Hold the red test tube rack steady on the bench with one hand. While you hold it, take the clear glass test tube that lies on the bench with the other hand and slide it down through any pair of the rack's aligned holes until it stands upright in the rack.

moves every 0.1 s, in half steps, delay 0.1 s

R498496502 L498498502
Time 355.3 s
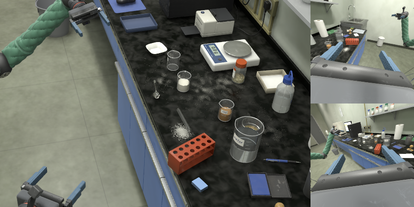C540 R450753477543507590591496458110e360855412 L452764680551514415414516451110e334845723

R502500506 L502502498502500500500
R509508515498502502500 L511506493504500502500
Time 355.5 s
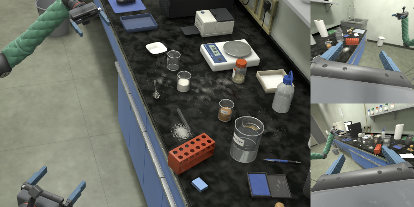C540 R450753477542507590591496458110e360855412 L452764680551515415414516451110e334845723

R520518529496504504500 L527514484510500505500
R533528542494506506500 L544522477514502507500
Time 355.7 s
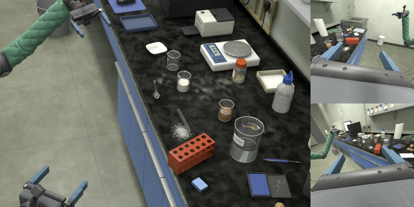C540 R451755479543508590590496457110e360855412 L454765679551517416414516451110e335844723

R546538555491508507500 L558532468519502511500
R553546566489510507500 L571538461523500514500
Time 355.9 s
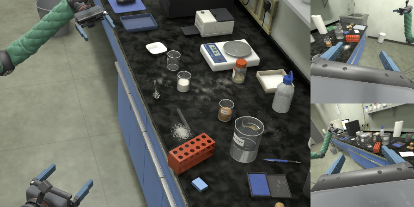C540 R455758484545511589589497455110e360854411 L459768676550523416413516453110e338842724

R559550572489510507500 L577540457525500514500
R559552574489510509500 L581540456525502514500
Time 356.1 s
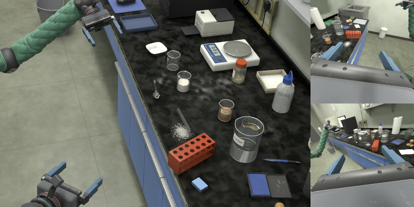C540 R462763491548516587588498452110e362851409 L467773672548532419412515454110e344838724

R561552575489510509500 L583538456527502514500
R559550574489512509500 L581536456527500514493
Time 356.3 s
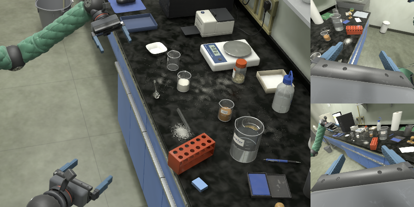C540 R468769499550521584586500449110e364848407 L476777667545542421411515457110e352834723

R559550576489512509500 L581536456527500514500
R557548572489510509495 L579534458525500514480
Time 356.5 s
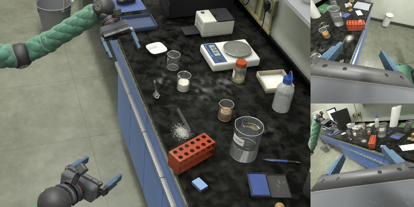C540 R475775506552525581584500446110e368843405 L485781662542552426410514459110e360829721

R559550574489510509500 L581534456525500514500
R559550572489512507492e575470513 L579534458527500514487
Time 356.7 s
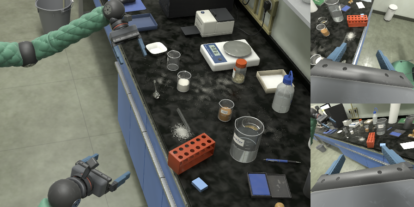C540 R481780514554530579582501443105e374838403 L494785657539560431409513460090e368824719

R559550574489512507500e582486530 L579536460527500514500
R559548574489510509497e585498544 L579536460527500514487
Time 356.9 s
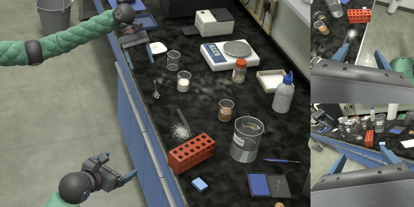C540 R487786522556535575580501440102e380835404 L502789653535569437408512462077e376819715

R559548574489510509500e588508558 L579538458527500516500
R559550572489512509496e583522570 L577538459527500514485
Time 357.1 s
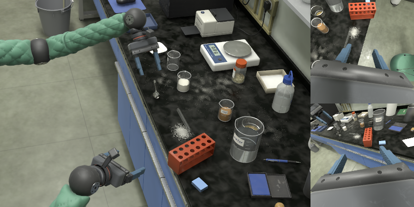C540 R494792529557540572578502437099e389834408 L511794648531576443408510463064e385814710

R559550572489512509500e580530582 L577540459527502514500
R559550572489512511500e578530590 L575542461529502516491
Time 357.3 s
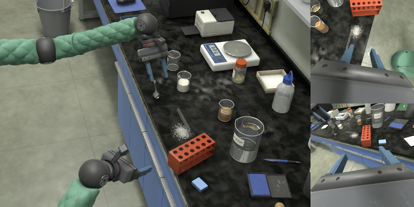C540 R501798537559544568575502434095e397836414 L519798644526583451407509465049e393808704

R559550572487512511500e574530591 L573546461531500516500
R557552570487512509500e570528593 L571552465531500516500
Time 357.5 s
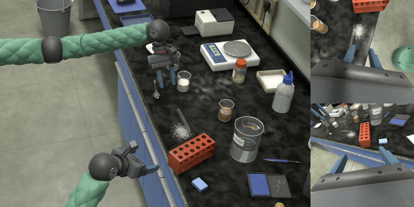C540 R507803544559549564572502431095e404839422 L528803640520589459406506466040e401802697

R557550568487512509500e564526593 L567554467531502516500
R556550564487512511497 L558554472529502514500
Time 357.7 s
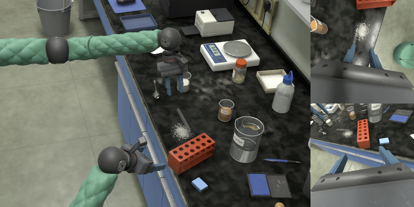C540 R513809551560554559569501428095e411841431 L535809636514594469406504467040e408796688

R548544556489510509500 L544546477525502512500
R539538547491510509500 L533540482521500510500
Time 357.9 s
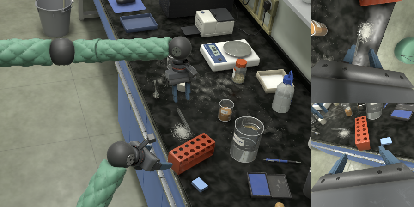C540 R520815557560559554566501425093e417843439 L541815634509597479405502469040e415790678

R528528532492508505500 L521530489518500507500
R520516524494506504500 L513522493512500505500
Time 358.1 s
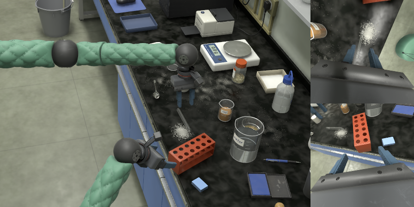C540 R524819562560562550564501423092e421844446 L545819632505599486405501469040e419787670

R509508513 L504512496506500502500
hold
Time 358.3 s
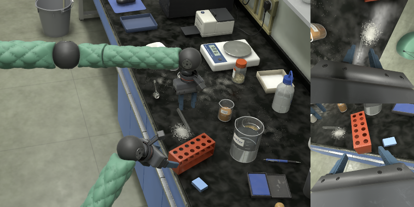C540 R526821564560564548562500422092e423844449 L546821631503599489405500469040e421785666

R498498502
L496496502500500500500
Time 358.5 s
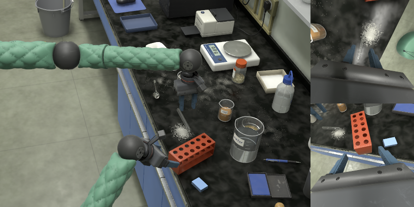C540 R526821564560564548562500422092e423844450 L546822631503599490405500469040e421785665

hold
hold
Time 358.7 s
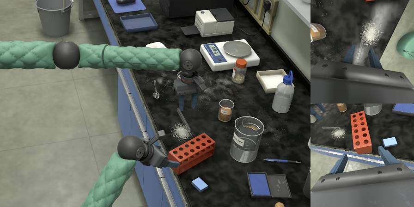C540 R526821564560564548562500422092e423844450 L546822631503599490405500469040e421785665

hold
L496496500
R496492502 L494494500
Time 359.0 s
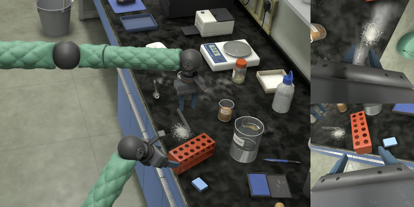C540 R526821564560564548562500422092e423844450 L546822631503599490405500469040e421785664

L492494501
L494494502
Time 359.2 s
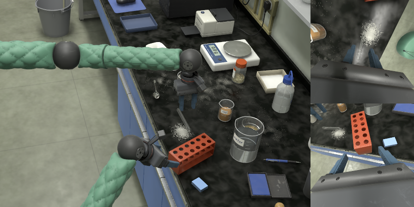C540 R526821564560564548562500422092e423844450 L546821631503599490405500469040e421785665

hold
hold
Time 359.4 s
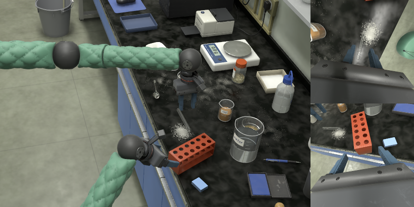C540 R526821564560564548562500422092e423844450 L546821631503599490405500469040e421785665

R504506504 L496506498
R511516511 L498516496
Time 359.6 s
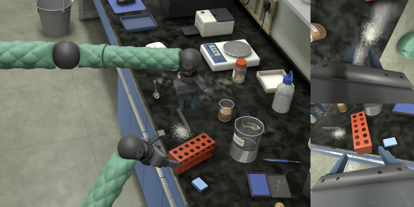C540 R526821564560564548562500422092e423844450 L546821631503599490405500469040e421785665

R523528520 L498530494
R530536526 L498538494500498500500
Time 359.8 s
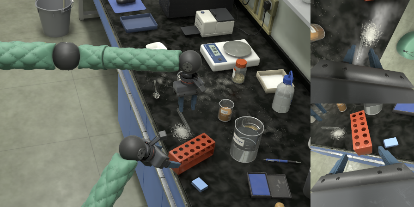C540 R528823565560564548562500422092e423845451 L546824631503599490405500469040e421786664

R532536526 L498542496
R530532526 L498538498
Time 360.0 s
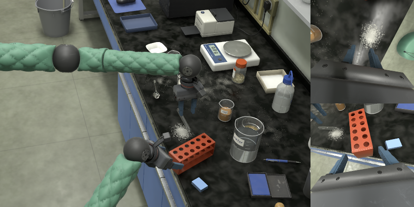C540 R531828568560564548562500422092e424846454 L546828630503599490405500468040e421788664

R525524522 L496530500
R517518517 L496522500
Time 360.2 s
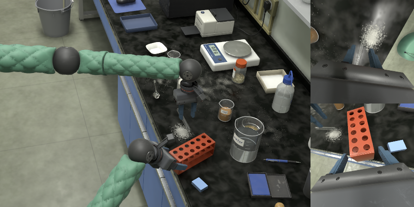C540 R535831570560564548562500422092e425847457 L547833630503599490405500468040e421790663

R511510513 L496514500
R506504506 L496506500
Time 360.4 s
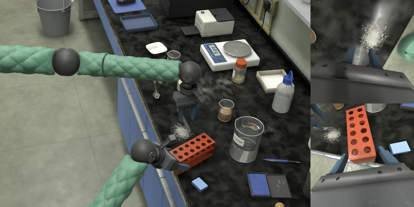C540 R536833572560564548562500422092e425848459 L547835629503599490405500468040e421791662

R502498504
hold
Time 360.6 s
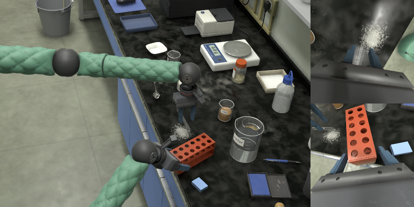C540 R537834573560564548562500422092e426848460 L547836629503599490405500468040e421792662

R498496500500500500495 L496496502
hold
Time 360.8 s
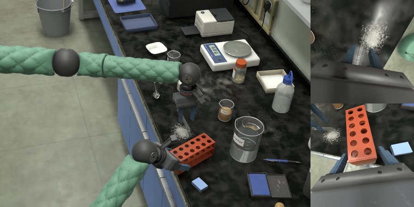C540 R537834573560564548562500422092e426848460 L547836629503599490405500468040e421792662

R498496500500500500495
R498496502
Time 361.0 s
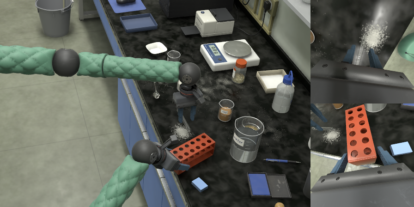C540 R537834573560564548562500422082e426848460 L547836630503599490405500468040e421792662

R498496502500500500495
hold
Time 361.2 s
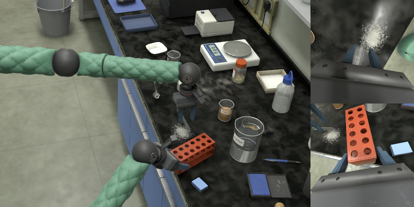C540 R537834573560564548562500422077e426848460 L547836630503599490405500468040e421792662

R498496502500500500495
hold
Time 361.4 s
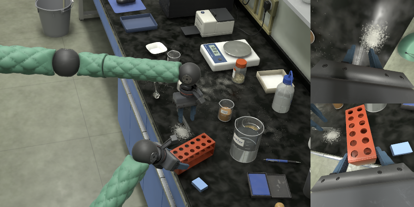C540 R537834573560564548562500422072e426848460 L547836630503599490405500468040e421792662

R498496500500500500495
hold
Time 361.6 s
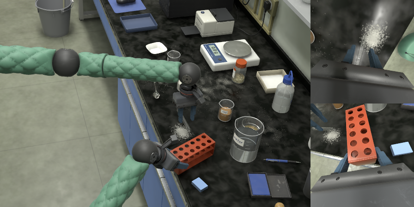C540 R537834573560564548562500422067e426848461 L547836630503599490405500468040e421792662

R498496500498500500495
hold
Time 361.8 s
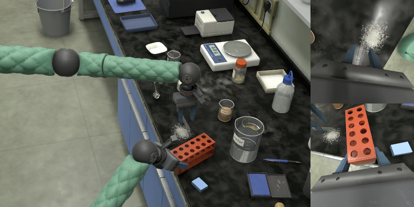C540 R537834572560564548562500422064e426848460 L547836630503599490405500468040e421792662

R498496502500500500495
hold
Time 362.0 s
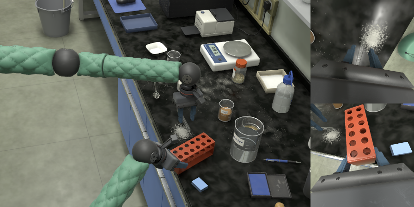C540 R537834573560564548562500422064e426848460 L547836630503599490405500468040e421792662

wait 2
L496500502
R496498502 L496506502
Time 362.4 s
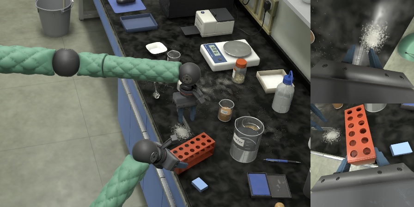C540 R537834573560564548562500422063e426848460 L547836630503599490405500468040e421792662

L496514502
L496518500
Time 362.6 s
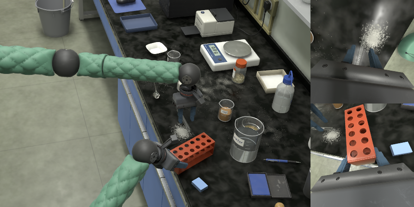C540 R537834573560564548562500422063e426848461 L546837630503599490405500468040e420793662

L498518500
L498514500
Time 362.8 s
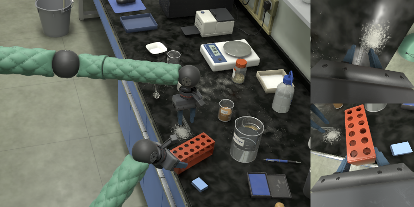C540 R537834573560564548562500422063e426848460 L546840630503599490405500468040e420794662

L496508502
L496504502
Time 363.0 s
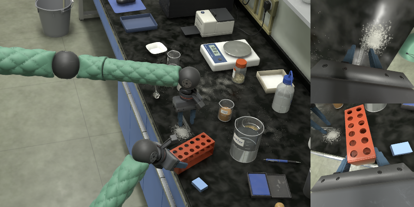C540 R537834573560564548562500422063e426848460 L547841630503599490405500468040e420794661

hold
L496498500
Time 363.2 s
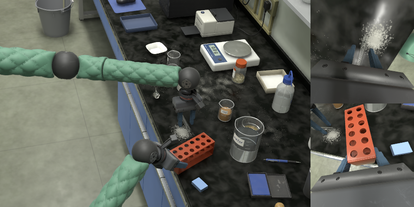C540 R537834573560564548562500422063e426848460 L547842630503599490405500468040e420795661

hold
L496496500500500500495
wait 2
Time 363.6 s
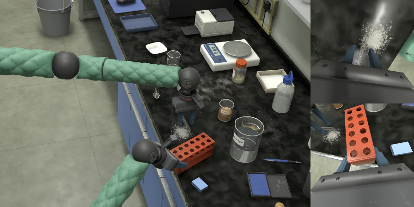C540 R537834573560564548562500422063e426848460 L547842630503599490405500468040e420795661

L496496502500500498495
hold
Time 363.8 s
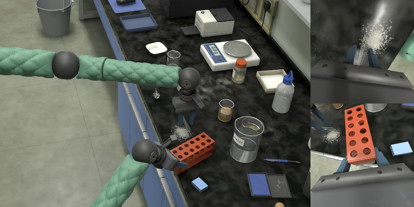C540 R537834573560564548562500422063e426848460 L547842630503599490405500468035e420795661

L496498502500500500495
hold
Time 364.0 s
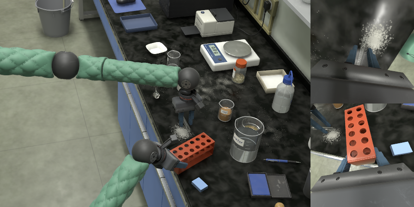C540 R537834573560564548562500422063e426848460 L546842630504599490405500468030e420795662

L496496500500500500495
R498498500
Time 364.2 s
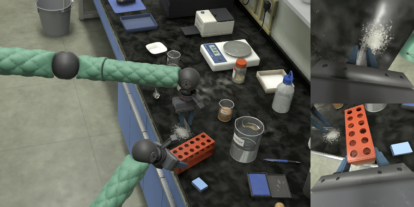C540 R537834573560564548562500422063e426848460 L547842630503599490405500468025e420795661

L496496502498500500495
hold
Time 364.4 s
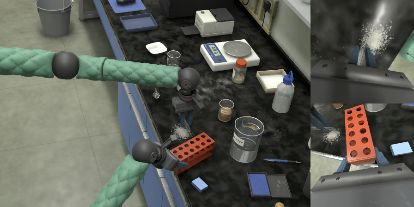C540 R537834573560564548562500422063e426848460 L546842630503599491405500468020e420795662

L498496502500500500495
L498496500
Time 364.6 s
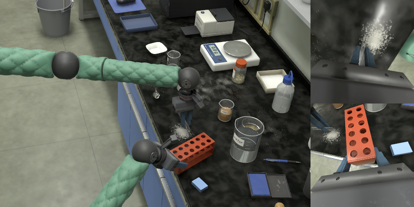C540 R537834573560564548562500422063e426848460 L546842630503599490405500468015e420795662

hold
hold
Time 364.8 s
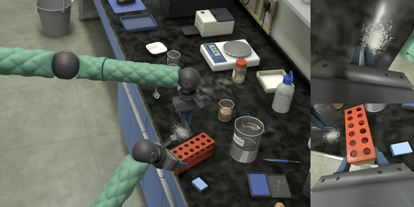C540 R537834573560564548562500422063e426848460 L547842630503599490405500468014e420795661

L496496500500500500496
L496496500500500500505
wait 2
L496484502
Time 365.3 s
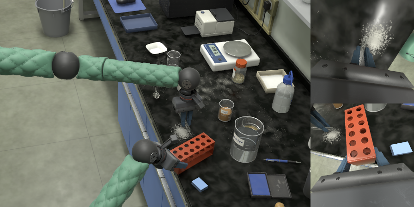C540 R537834573560564548562500422063e426848460 L547842630503599490405500468014e420795661

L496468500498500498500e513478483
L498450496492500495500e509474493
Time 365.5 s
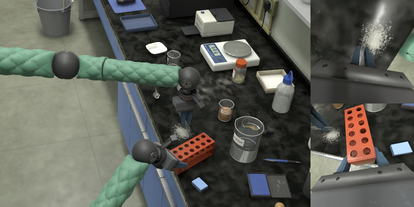C540 R537834573560564548562500422063e426848460 L547840630503599490405500468014e420795661

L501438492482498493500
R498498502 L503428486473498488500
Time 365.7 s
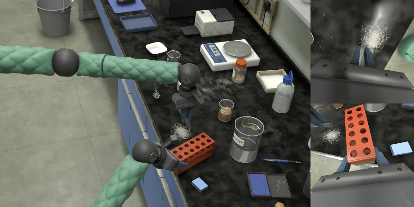C540 R537834573560564548562500422063e426848460 L547836629505599487405501468014e420793663

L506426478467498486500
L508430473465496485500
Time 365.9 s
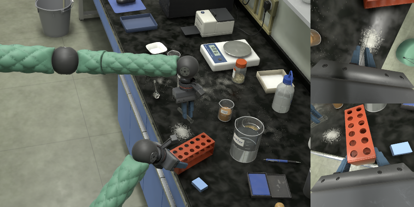C540 R537834573560564548562500422063e426848460 L547828627510597477406502467015e419793666

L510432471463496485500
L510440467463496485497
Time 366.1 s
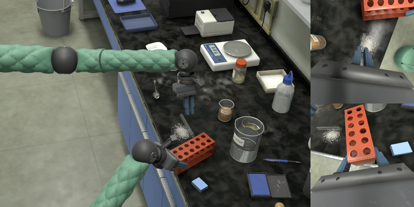C540 R537834573560564548562500422063e426848460 L549821624515593465406502466009e418794668

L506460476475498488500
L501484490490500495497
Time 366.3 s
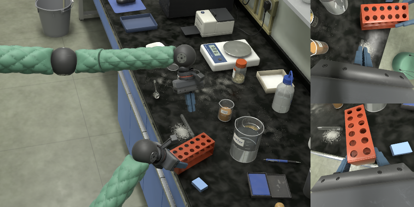C540 R537834573560564548562500422063e426848460 L550816621520587454407502464002e417796669

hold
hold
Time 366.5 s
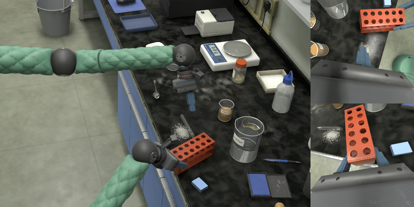C540 R537834573560564548562500422063e426848460 L550815620521586453407503464000e417797669

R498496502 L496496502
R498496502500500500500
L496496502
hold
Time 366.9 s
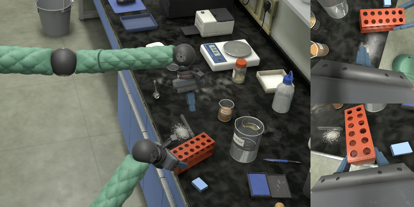C540 R537834573560564548562500422063e426848460 L550815620520586453407503464000e417797669

hold
L496504500504500502510
L496514498510500505527
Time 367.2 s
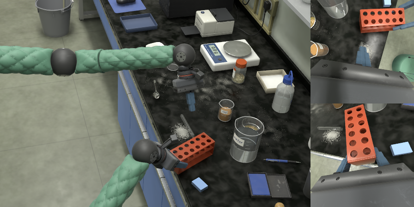C540 R537834573560564548562500422063e426848460 L550815620520586453407503464000e417797669

L498528494518502507500
L498538494525502510534
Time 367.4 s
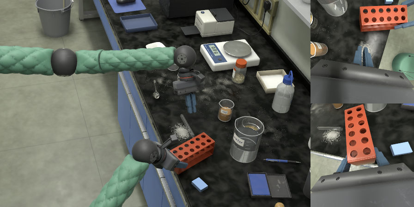C540 R537834573560564548562500422063e426848460 L550817620518588457406502465017e418796668

L498546494529502512500
L498550496529502514500
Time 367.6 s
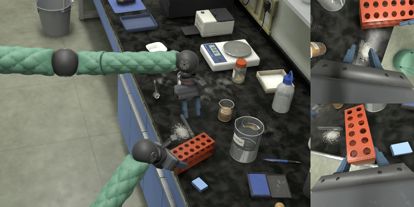C540 R537834573560564548562500422063e426848460 L551822619515593465406502466040e419794665

L498548500525502512500
L496540500518500507500
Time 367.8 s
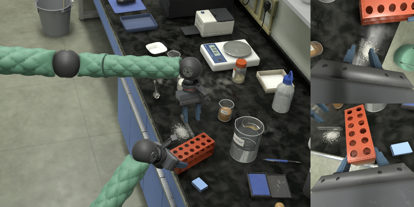C540 R537834573560564548562500422063e426848461 L551828619509596474406500466040e421792660

L496532502510500503500
L496526500
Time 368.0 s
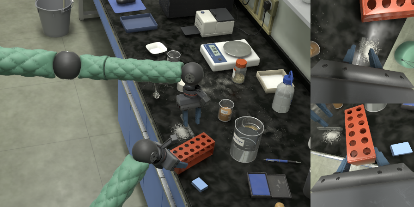C540 R537834573560564548562500422063e426848461 L551832619507598480406500466040e422791657

L496516500
L496508500
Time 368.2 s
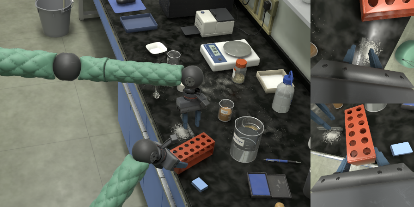C540 R537834573560564548562500422063e426848461 L551835619507598481406500467040e422792655

hold
hold
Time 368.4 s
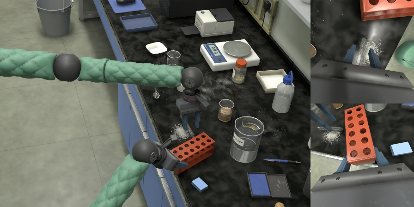C540 R537834573560564548562500422063e426848461 L551836618507598481406500467040e422793655

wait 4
L496496504
hold
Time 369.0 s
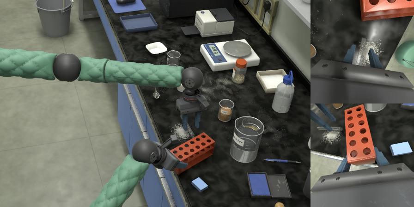C540 R537834573560564548562500422063e426848460 L551836618507598481406500467040e422793655

hold
hold
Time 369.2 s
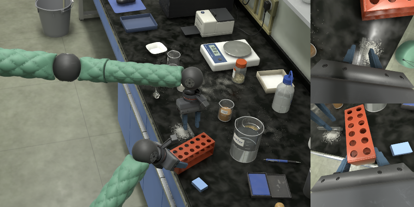C540 R537834573560564548562500422063e426848461 L551836619507598481406500467040e422793655

L494500500
L494504500
L496512502
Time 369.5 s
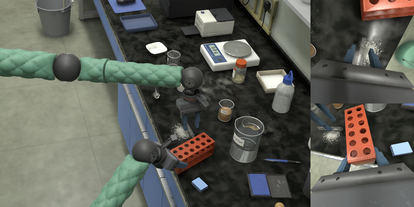C540 R537834573560564548562500422063e426848461 L551836619507598481406500467040e422793655

L496518502
L496520502
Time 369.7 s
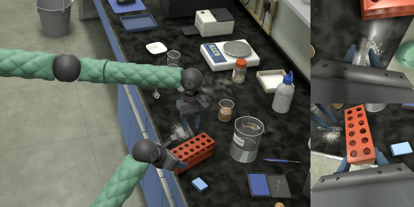C540 R537834573560564548562500422063e426848461 L551838619507598481406500467040e422794655

L496516500
L496508500
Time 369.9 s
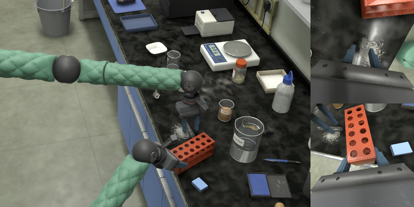C540 R537834573560564548562500422063e426848461 L551841619507598481406500467040e422795655

L496504500
L496498502
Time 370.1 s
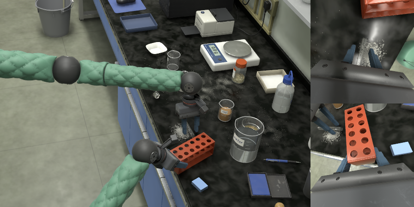C540 R537834573560564548562500422063e426848461 L551842619507598481406500467040e422796655

L496496502500500500495
hold
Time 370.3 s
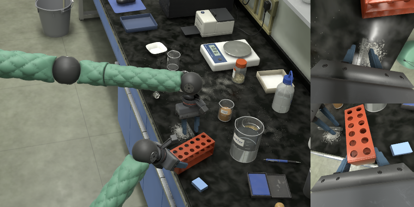C540 R537834573560564548562500422063e426848461 L551842619507598481406500467040e422796655

L496496500
L496496500498500500495
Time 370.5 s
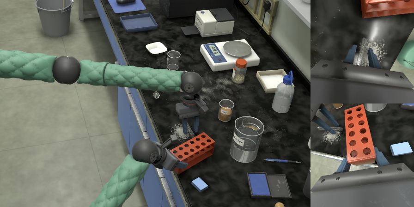C540 R537834573560564548562500422063e426848461 L551842619507598481406500467035e422796654

hold
L496496502500500500495
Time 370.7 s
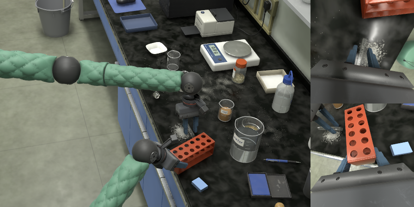C540 R537834573560564548562500422063e426848461 L551842619507598480406500467030e422796654

hold
L494496500500500500495
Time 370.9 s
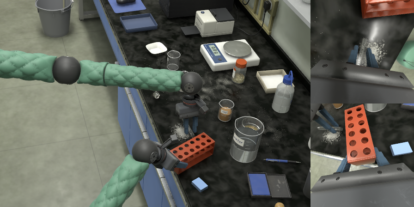C540 R537834573560564548562500422063e426848461 L551842619507598480406500467025e422796654

hold
L496496502500500500495
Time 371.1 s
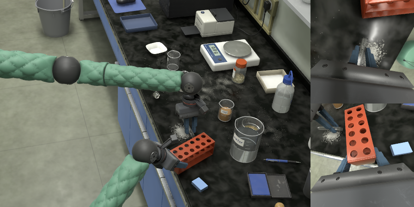C540 R537834573560564548562500422063e426848461 L551842619507598480406500467020e422796654

hold
L496496500500500498495
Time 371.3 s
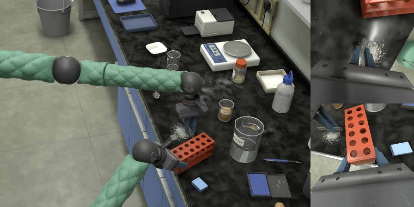C540 R537834573560564548562500422063e426848461 L551842619506598481406500467015e422796654

L496496500
L496496502500500500495
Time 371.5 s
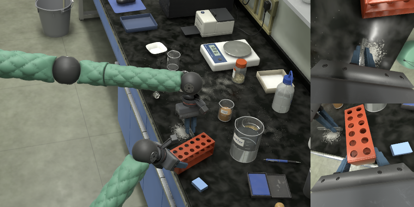C540 R537834573560564548562500422063e426848461 L551842619507598481406500467014e422796654

hold
hold
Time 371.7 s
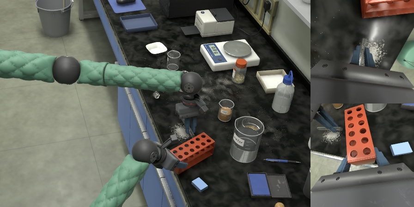C540 R537834573560564548562500422063e426848461 L551842619507598481406500467014e422796655

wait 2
L496482500
L496468500498500498500e513472483
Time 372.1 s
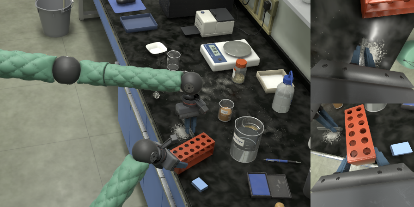C540 R537834573560565548562500422063e426848461 L551842619507598481406500467014e422796654

L498450498492500495500
L498438496482498493500
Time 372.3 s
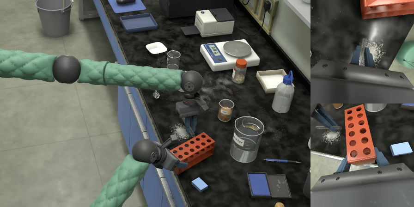C540 R537834573560564548562500422063e426848461 L551839618507598480406500467014e422794655

L501428488473498490500
L503426484467498486500
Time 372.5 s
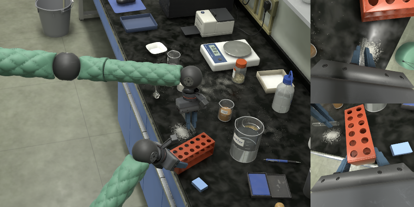C540 R537834573560565548562500422063e426848461 L551834618509596475406501466014e421793658

L505426480463498483500
L506432476463498485500
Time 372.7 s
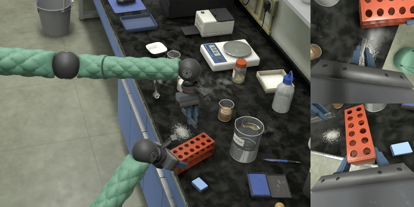C540 R537834573560565548562500422063e426848461 L552826616514592465406501466014e420795661

L508436476465496485500
L508438474465496483500
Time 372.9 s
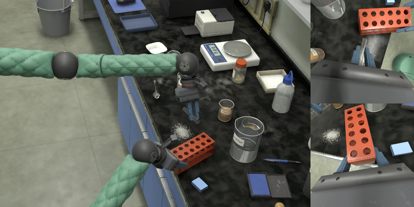C540 R537834573560565548562500422063e426848460 L553819614519586453406502465014e419797663

R498496500 L508444476463496483500
L508446474461498483500e499520486
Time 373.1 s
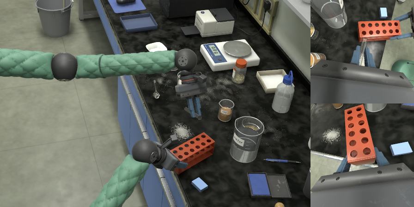C540 R537834573560565548562500422063e426848461 L554813611525579444407503463014e418800664

L506454474463498485500
L508456474463496483500
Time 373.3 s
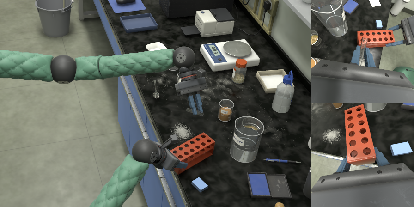C540 R537834573560565548562500422063e426848460 L555808609529569434408503462014e417803664

L508462474465496483500
L508466474463496483500
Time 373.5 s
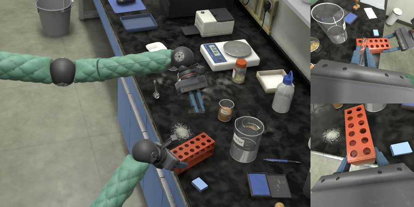C540 R537834573560565548562500422063e426848460 L556804606534558426408503460014e416806663

R496496502 L506468474463498483500
L506474476463498485500
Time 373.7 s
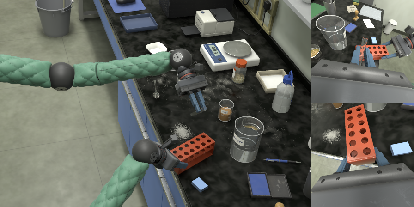C540 R537834573560565548562500422063e426848460 L557800603538546420409503459014e415811661

L506478478463496485500
L505482482465496483500
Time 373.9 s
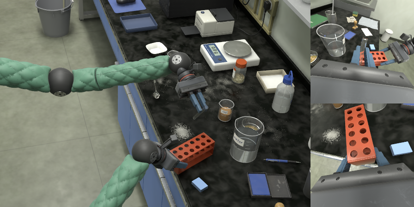C540 R537834573560565547562500422063e426848460 L558798601540533415409502458014e414815658

L503486482465496483500
L503488486465496483500
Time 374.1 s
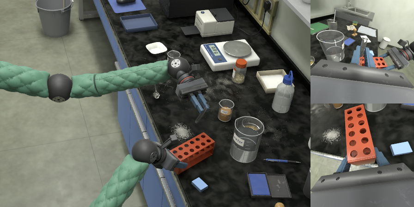C540 R537834573560565548562500422063e426848460 L559796599543520412410502456014e413820654

L503492488465498485500
L501496492467498486500
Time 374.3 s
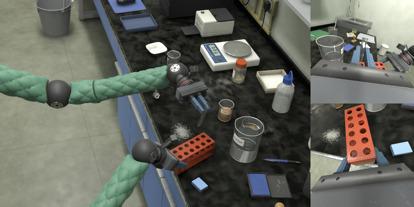C540 R537834573560565547562500422063e426848460 L560795597545506411411502455014e412825649

L500496494471498488500
L498498498477498490500
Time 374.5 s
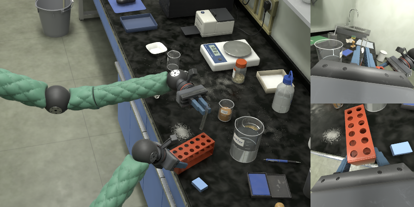C540 R537834573560565548562500422063e426848460 L560795596545493411411501454014e411828644

L498498502484498493500
L496502502492498495500
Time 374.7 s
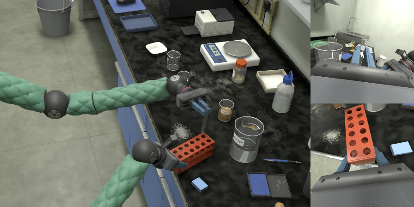C540 R537834573560565548562500422063e426848460 L560795595546484412411500454014e411830640

L496500500496498498500
L496496502
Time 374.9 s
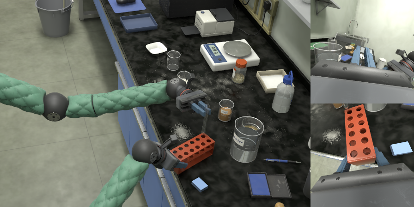C540 R537834573560565547562500422063e426848461 L560796595546480413412500453014e410831638

hold
hold
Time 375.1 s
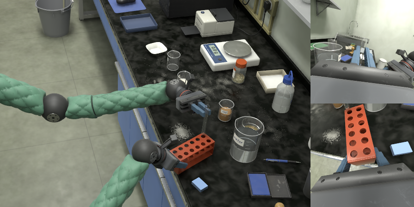C540 R537834573560565548562500422063e426848461 L560796595546480414412500453014e410832638

L498500502
L496506502
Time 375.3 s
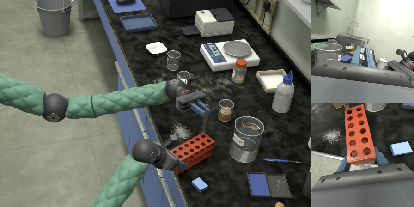C540 R537834573560565548562500422063e426848460 L560796595546480414412500453014e410832638

L496512502
L496518502
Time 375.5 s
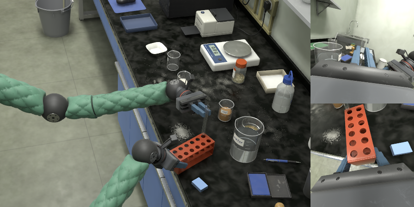C540 R537834573560565547562500422063e426848461 L560797595546480414412500453014e410832638

L496524500
L496530500
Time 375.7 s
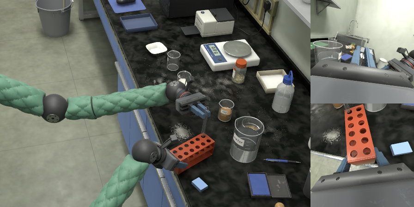C540 R537834573560565547562500422063e426848461 L560799595546480414412499453014e410832638

L496534502
L496538502e508488499
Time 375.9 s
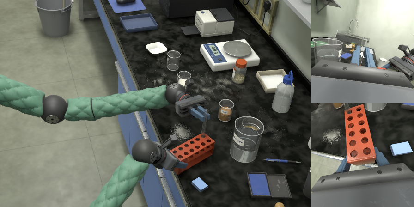C540 R537834573560565547562500422063e426848461 L560803595546480414412500453014e409833637

L496538504498502500500
L495534508494500500500
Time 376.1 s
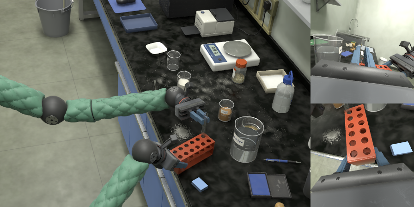C540 R537834573560565548562500422063e426848461 L560807595546480414412500453014e408834637

L495528508
L496520504496500500500
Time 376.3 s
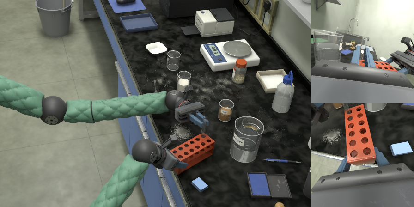C540 R537834573560565548562500422063e426848461 L560811596546478414412499453014e408835637

L498512504
L498508502
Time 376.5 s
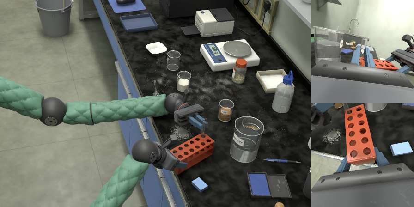C540 R537834573560565548563500422063e426848460 L560814596546477414412498453014e408835636

L496500502
hold
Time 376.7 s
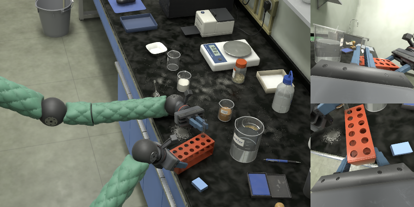C540 R537834573560565548563500422063e426848460 L560815596546476414412498453014e408835636

hold
L496498502500500500530
hold
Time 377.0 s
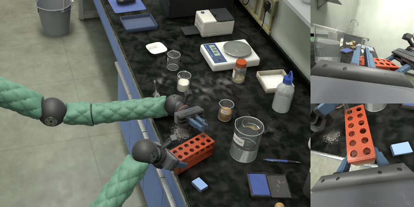C540 R537834573560564548563500422063e426848460 L560815596546476414412498453014e408835636

hold
hold
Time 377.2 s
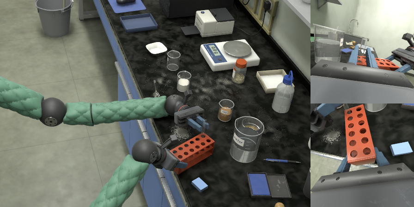C540 R537834573560564548562500422063e426848460 L560815596546476414412498453033e408835636

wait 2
L496496504
L491494513
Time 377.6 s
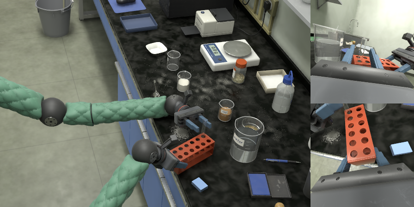C540 R537834573560564548562500422063e426848461 L560815596546476414412498453044e408835636

L484488525
L475480544
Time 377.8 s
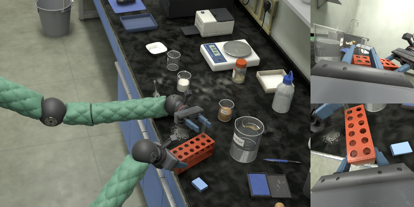C540 R537834573560564548562500422063e426848461 L560815597546476414412498453044e408836636

L466474558
L461472567
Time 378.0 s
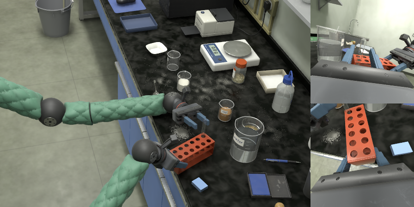C540 R537834573560565548562500422063e426848461 L558814601546476414412498453044e406838638

L463472566
L470480552
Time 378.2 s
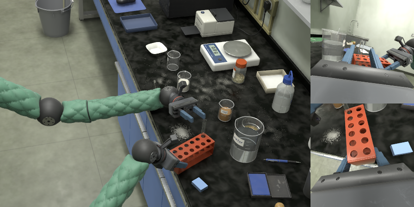C540 R537834573560564548562500422063e426848461 L554811608546477414412498453044e403841643

R498496500500500500530 L480484533
L489490515
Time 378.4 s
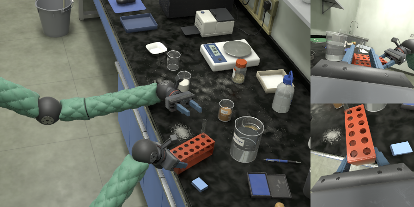C540 R537834573560565548562500422063e426848460 L551809614546477414412498453044e401843646

hold
hold
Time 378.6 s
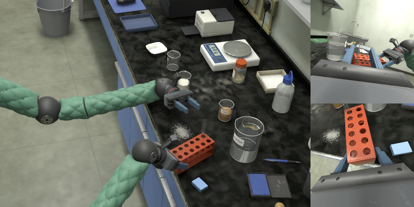C540 R537834572560565548562500422085e426848460 L550809615546476414412498453044e400843647

hold
R492488497
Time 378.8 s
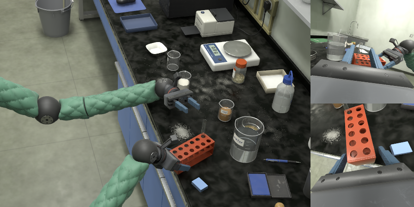C540 R537834572560565548562500422093e426848460 L550809615546476414412498453044e400843647

R483478489
R468464478
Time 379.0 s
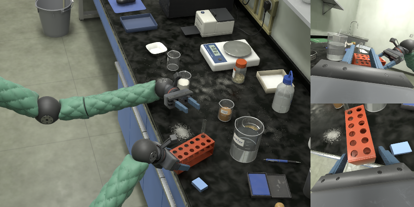C540 R536833572560565548562500422093e426847460 L550809615546476414412498453044e400843647

R456452469
R450444464
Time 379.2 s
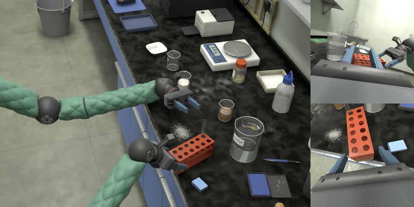C540 R533829569560564548562500422093e425847457 L550809615546476414412498453044e400843647

R452448465
R462462475
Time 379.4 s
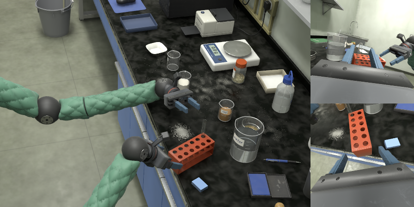C540 R528824565560564548562500422093e424845453 L550808615546476414412498453044e400843647

R475474484
R486486493
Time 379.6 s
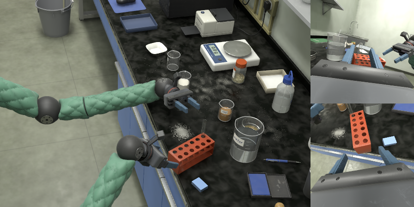C540 R524820563560564548562500422093e423844449 L550809615546476414412498453044e400843647

R494492498
L496496502
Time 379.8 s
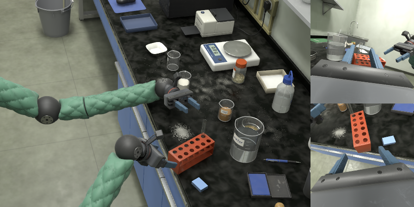C540 R523820562560564548562500422093e423843448 L550809615546476414412498453044e400843647

hold
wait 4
L498496502
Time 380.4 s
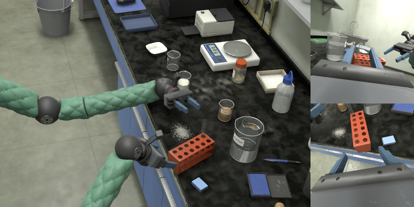C540 R523820562560565548562500422093e423843448 L550809615546476414412498453044e400843647

hold
R498496500
R498496500
hold
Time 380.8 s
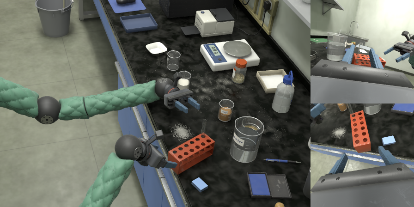C540 R524819562560565548562500422093e423843448 L550809615546476414412498453044e400843647

hold
hold
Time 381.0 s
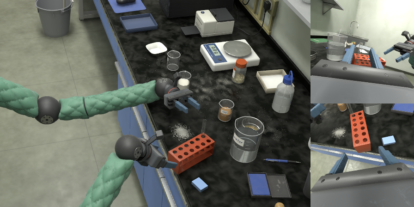C540 R524819562560565548562500422093e423843448 L550809615546476414412498453044e400843647

hold
hold
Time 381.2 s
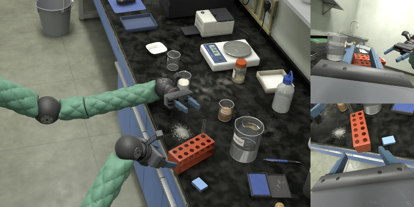C540 R524819562560565548562500422093e423843448 L550809615546476414412498453044e400843647

done
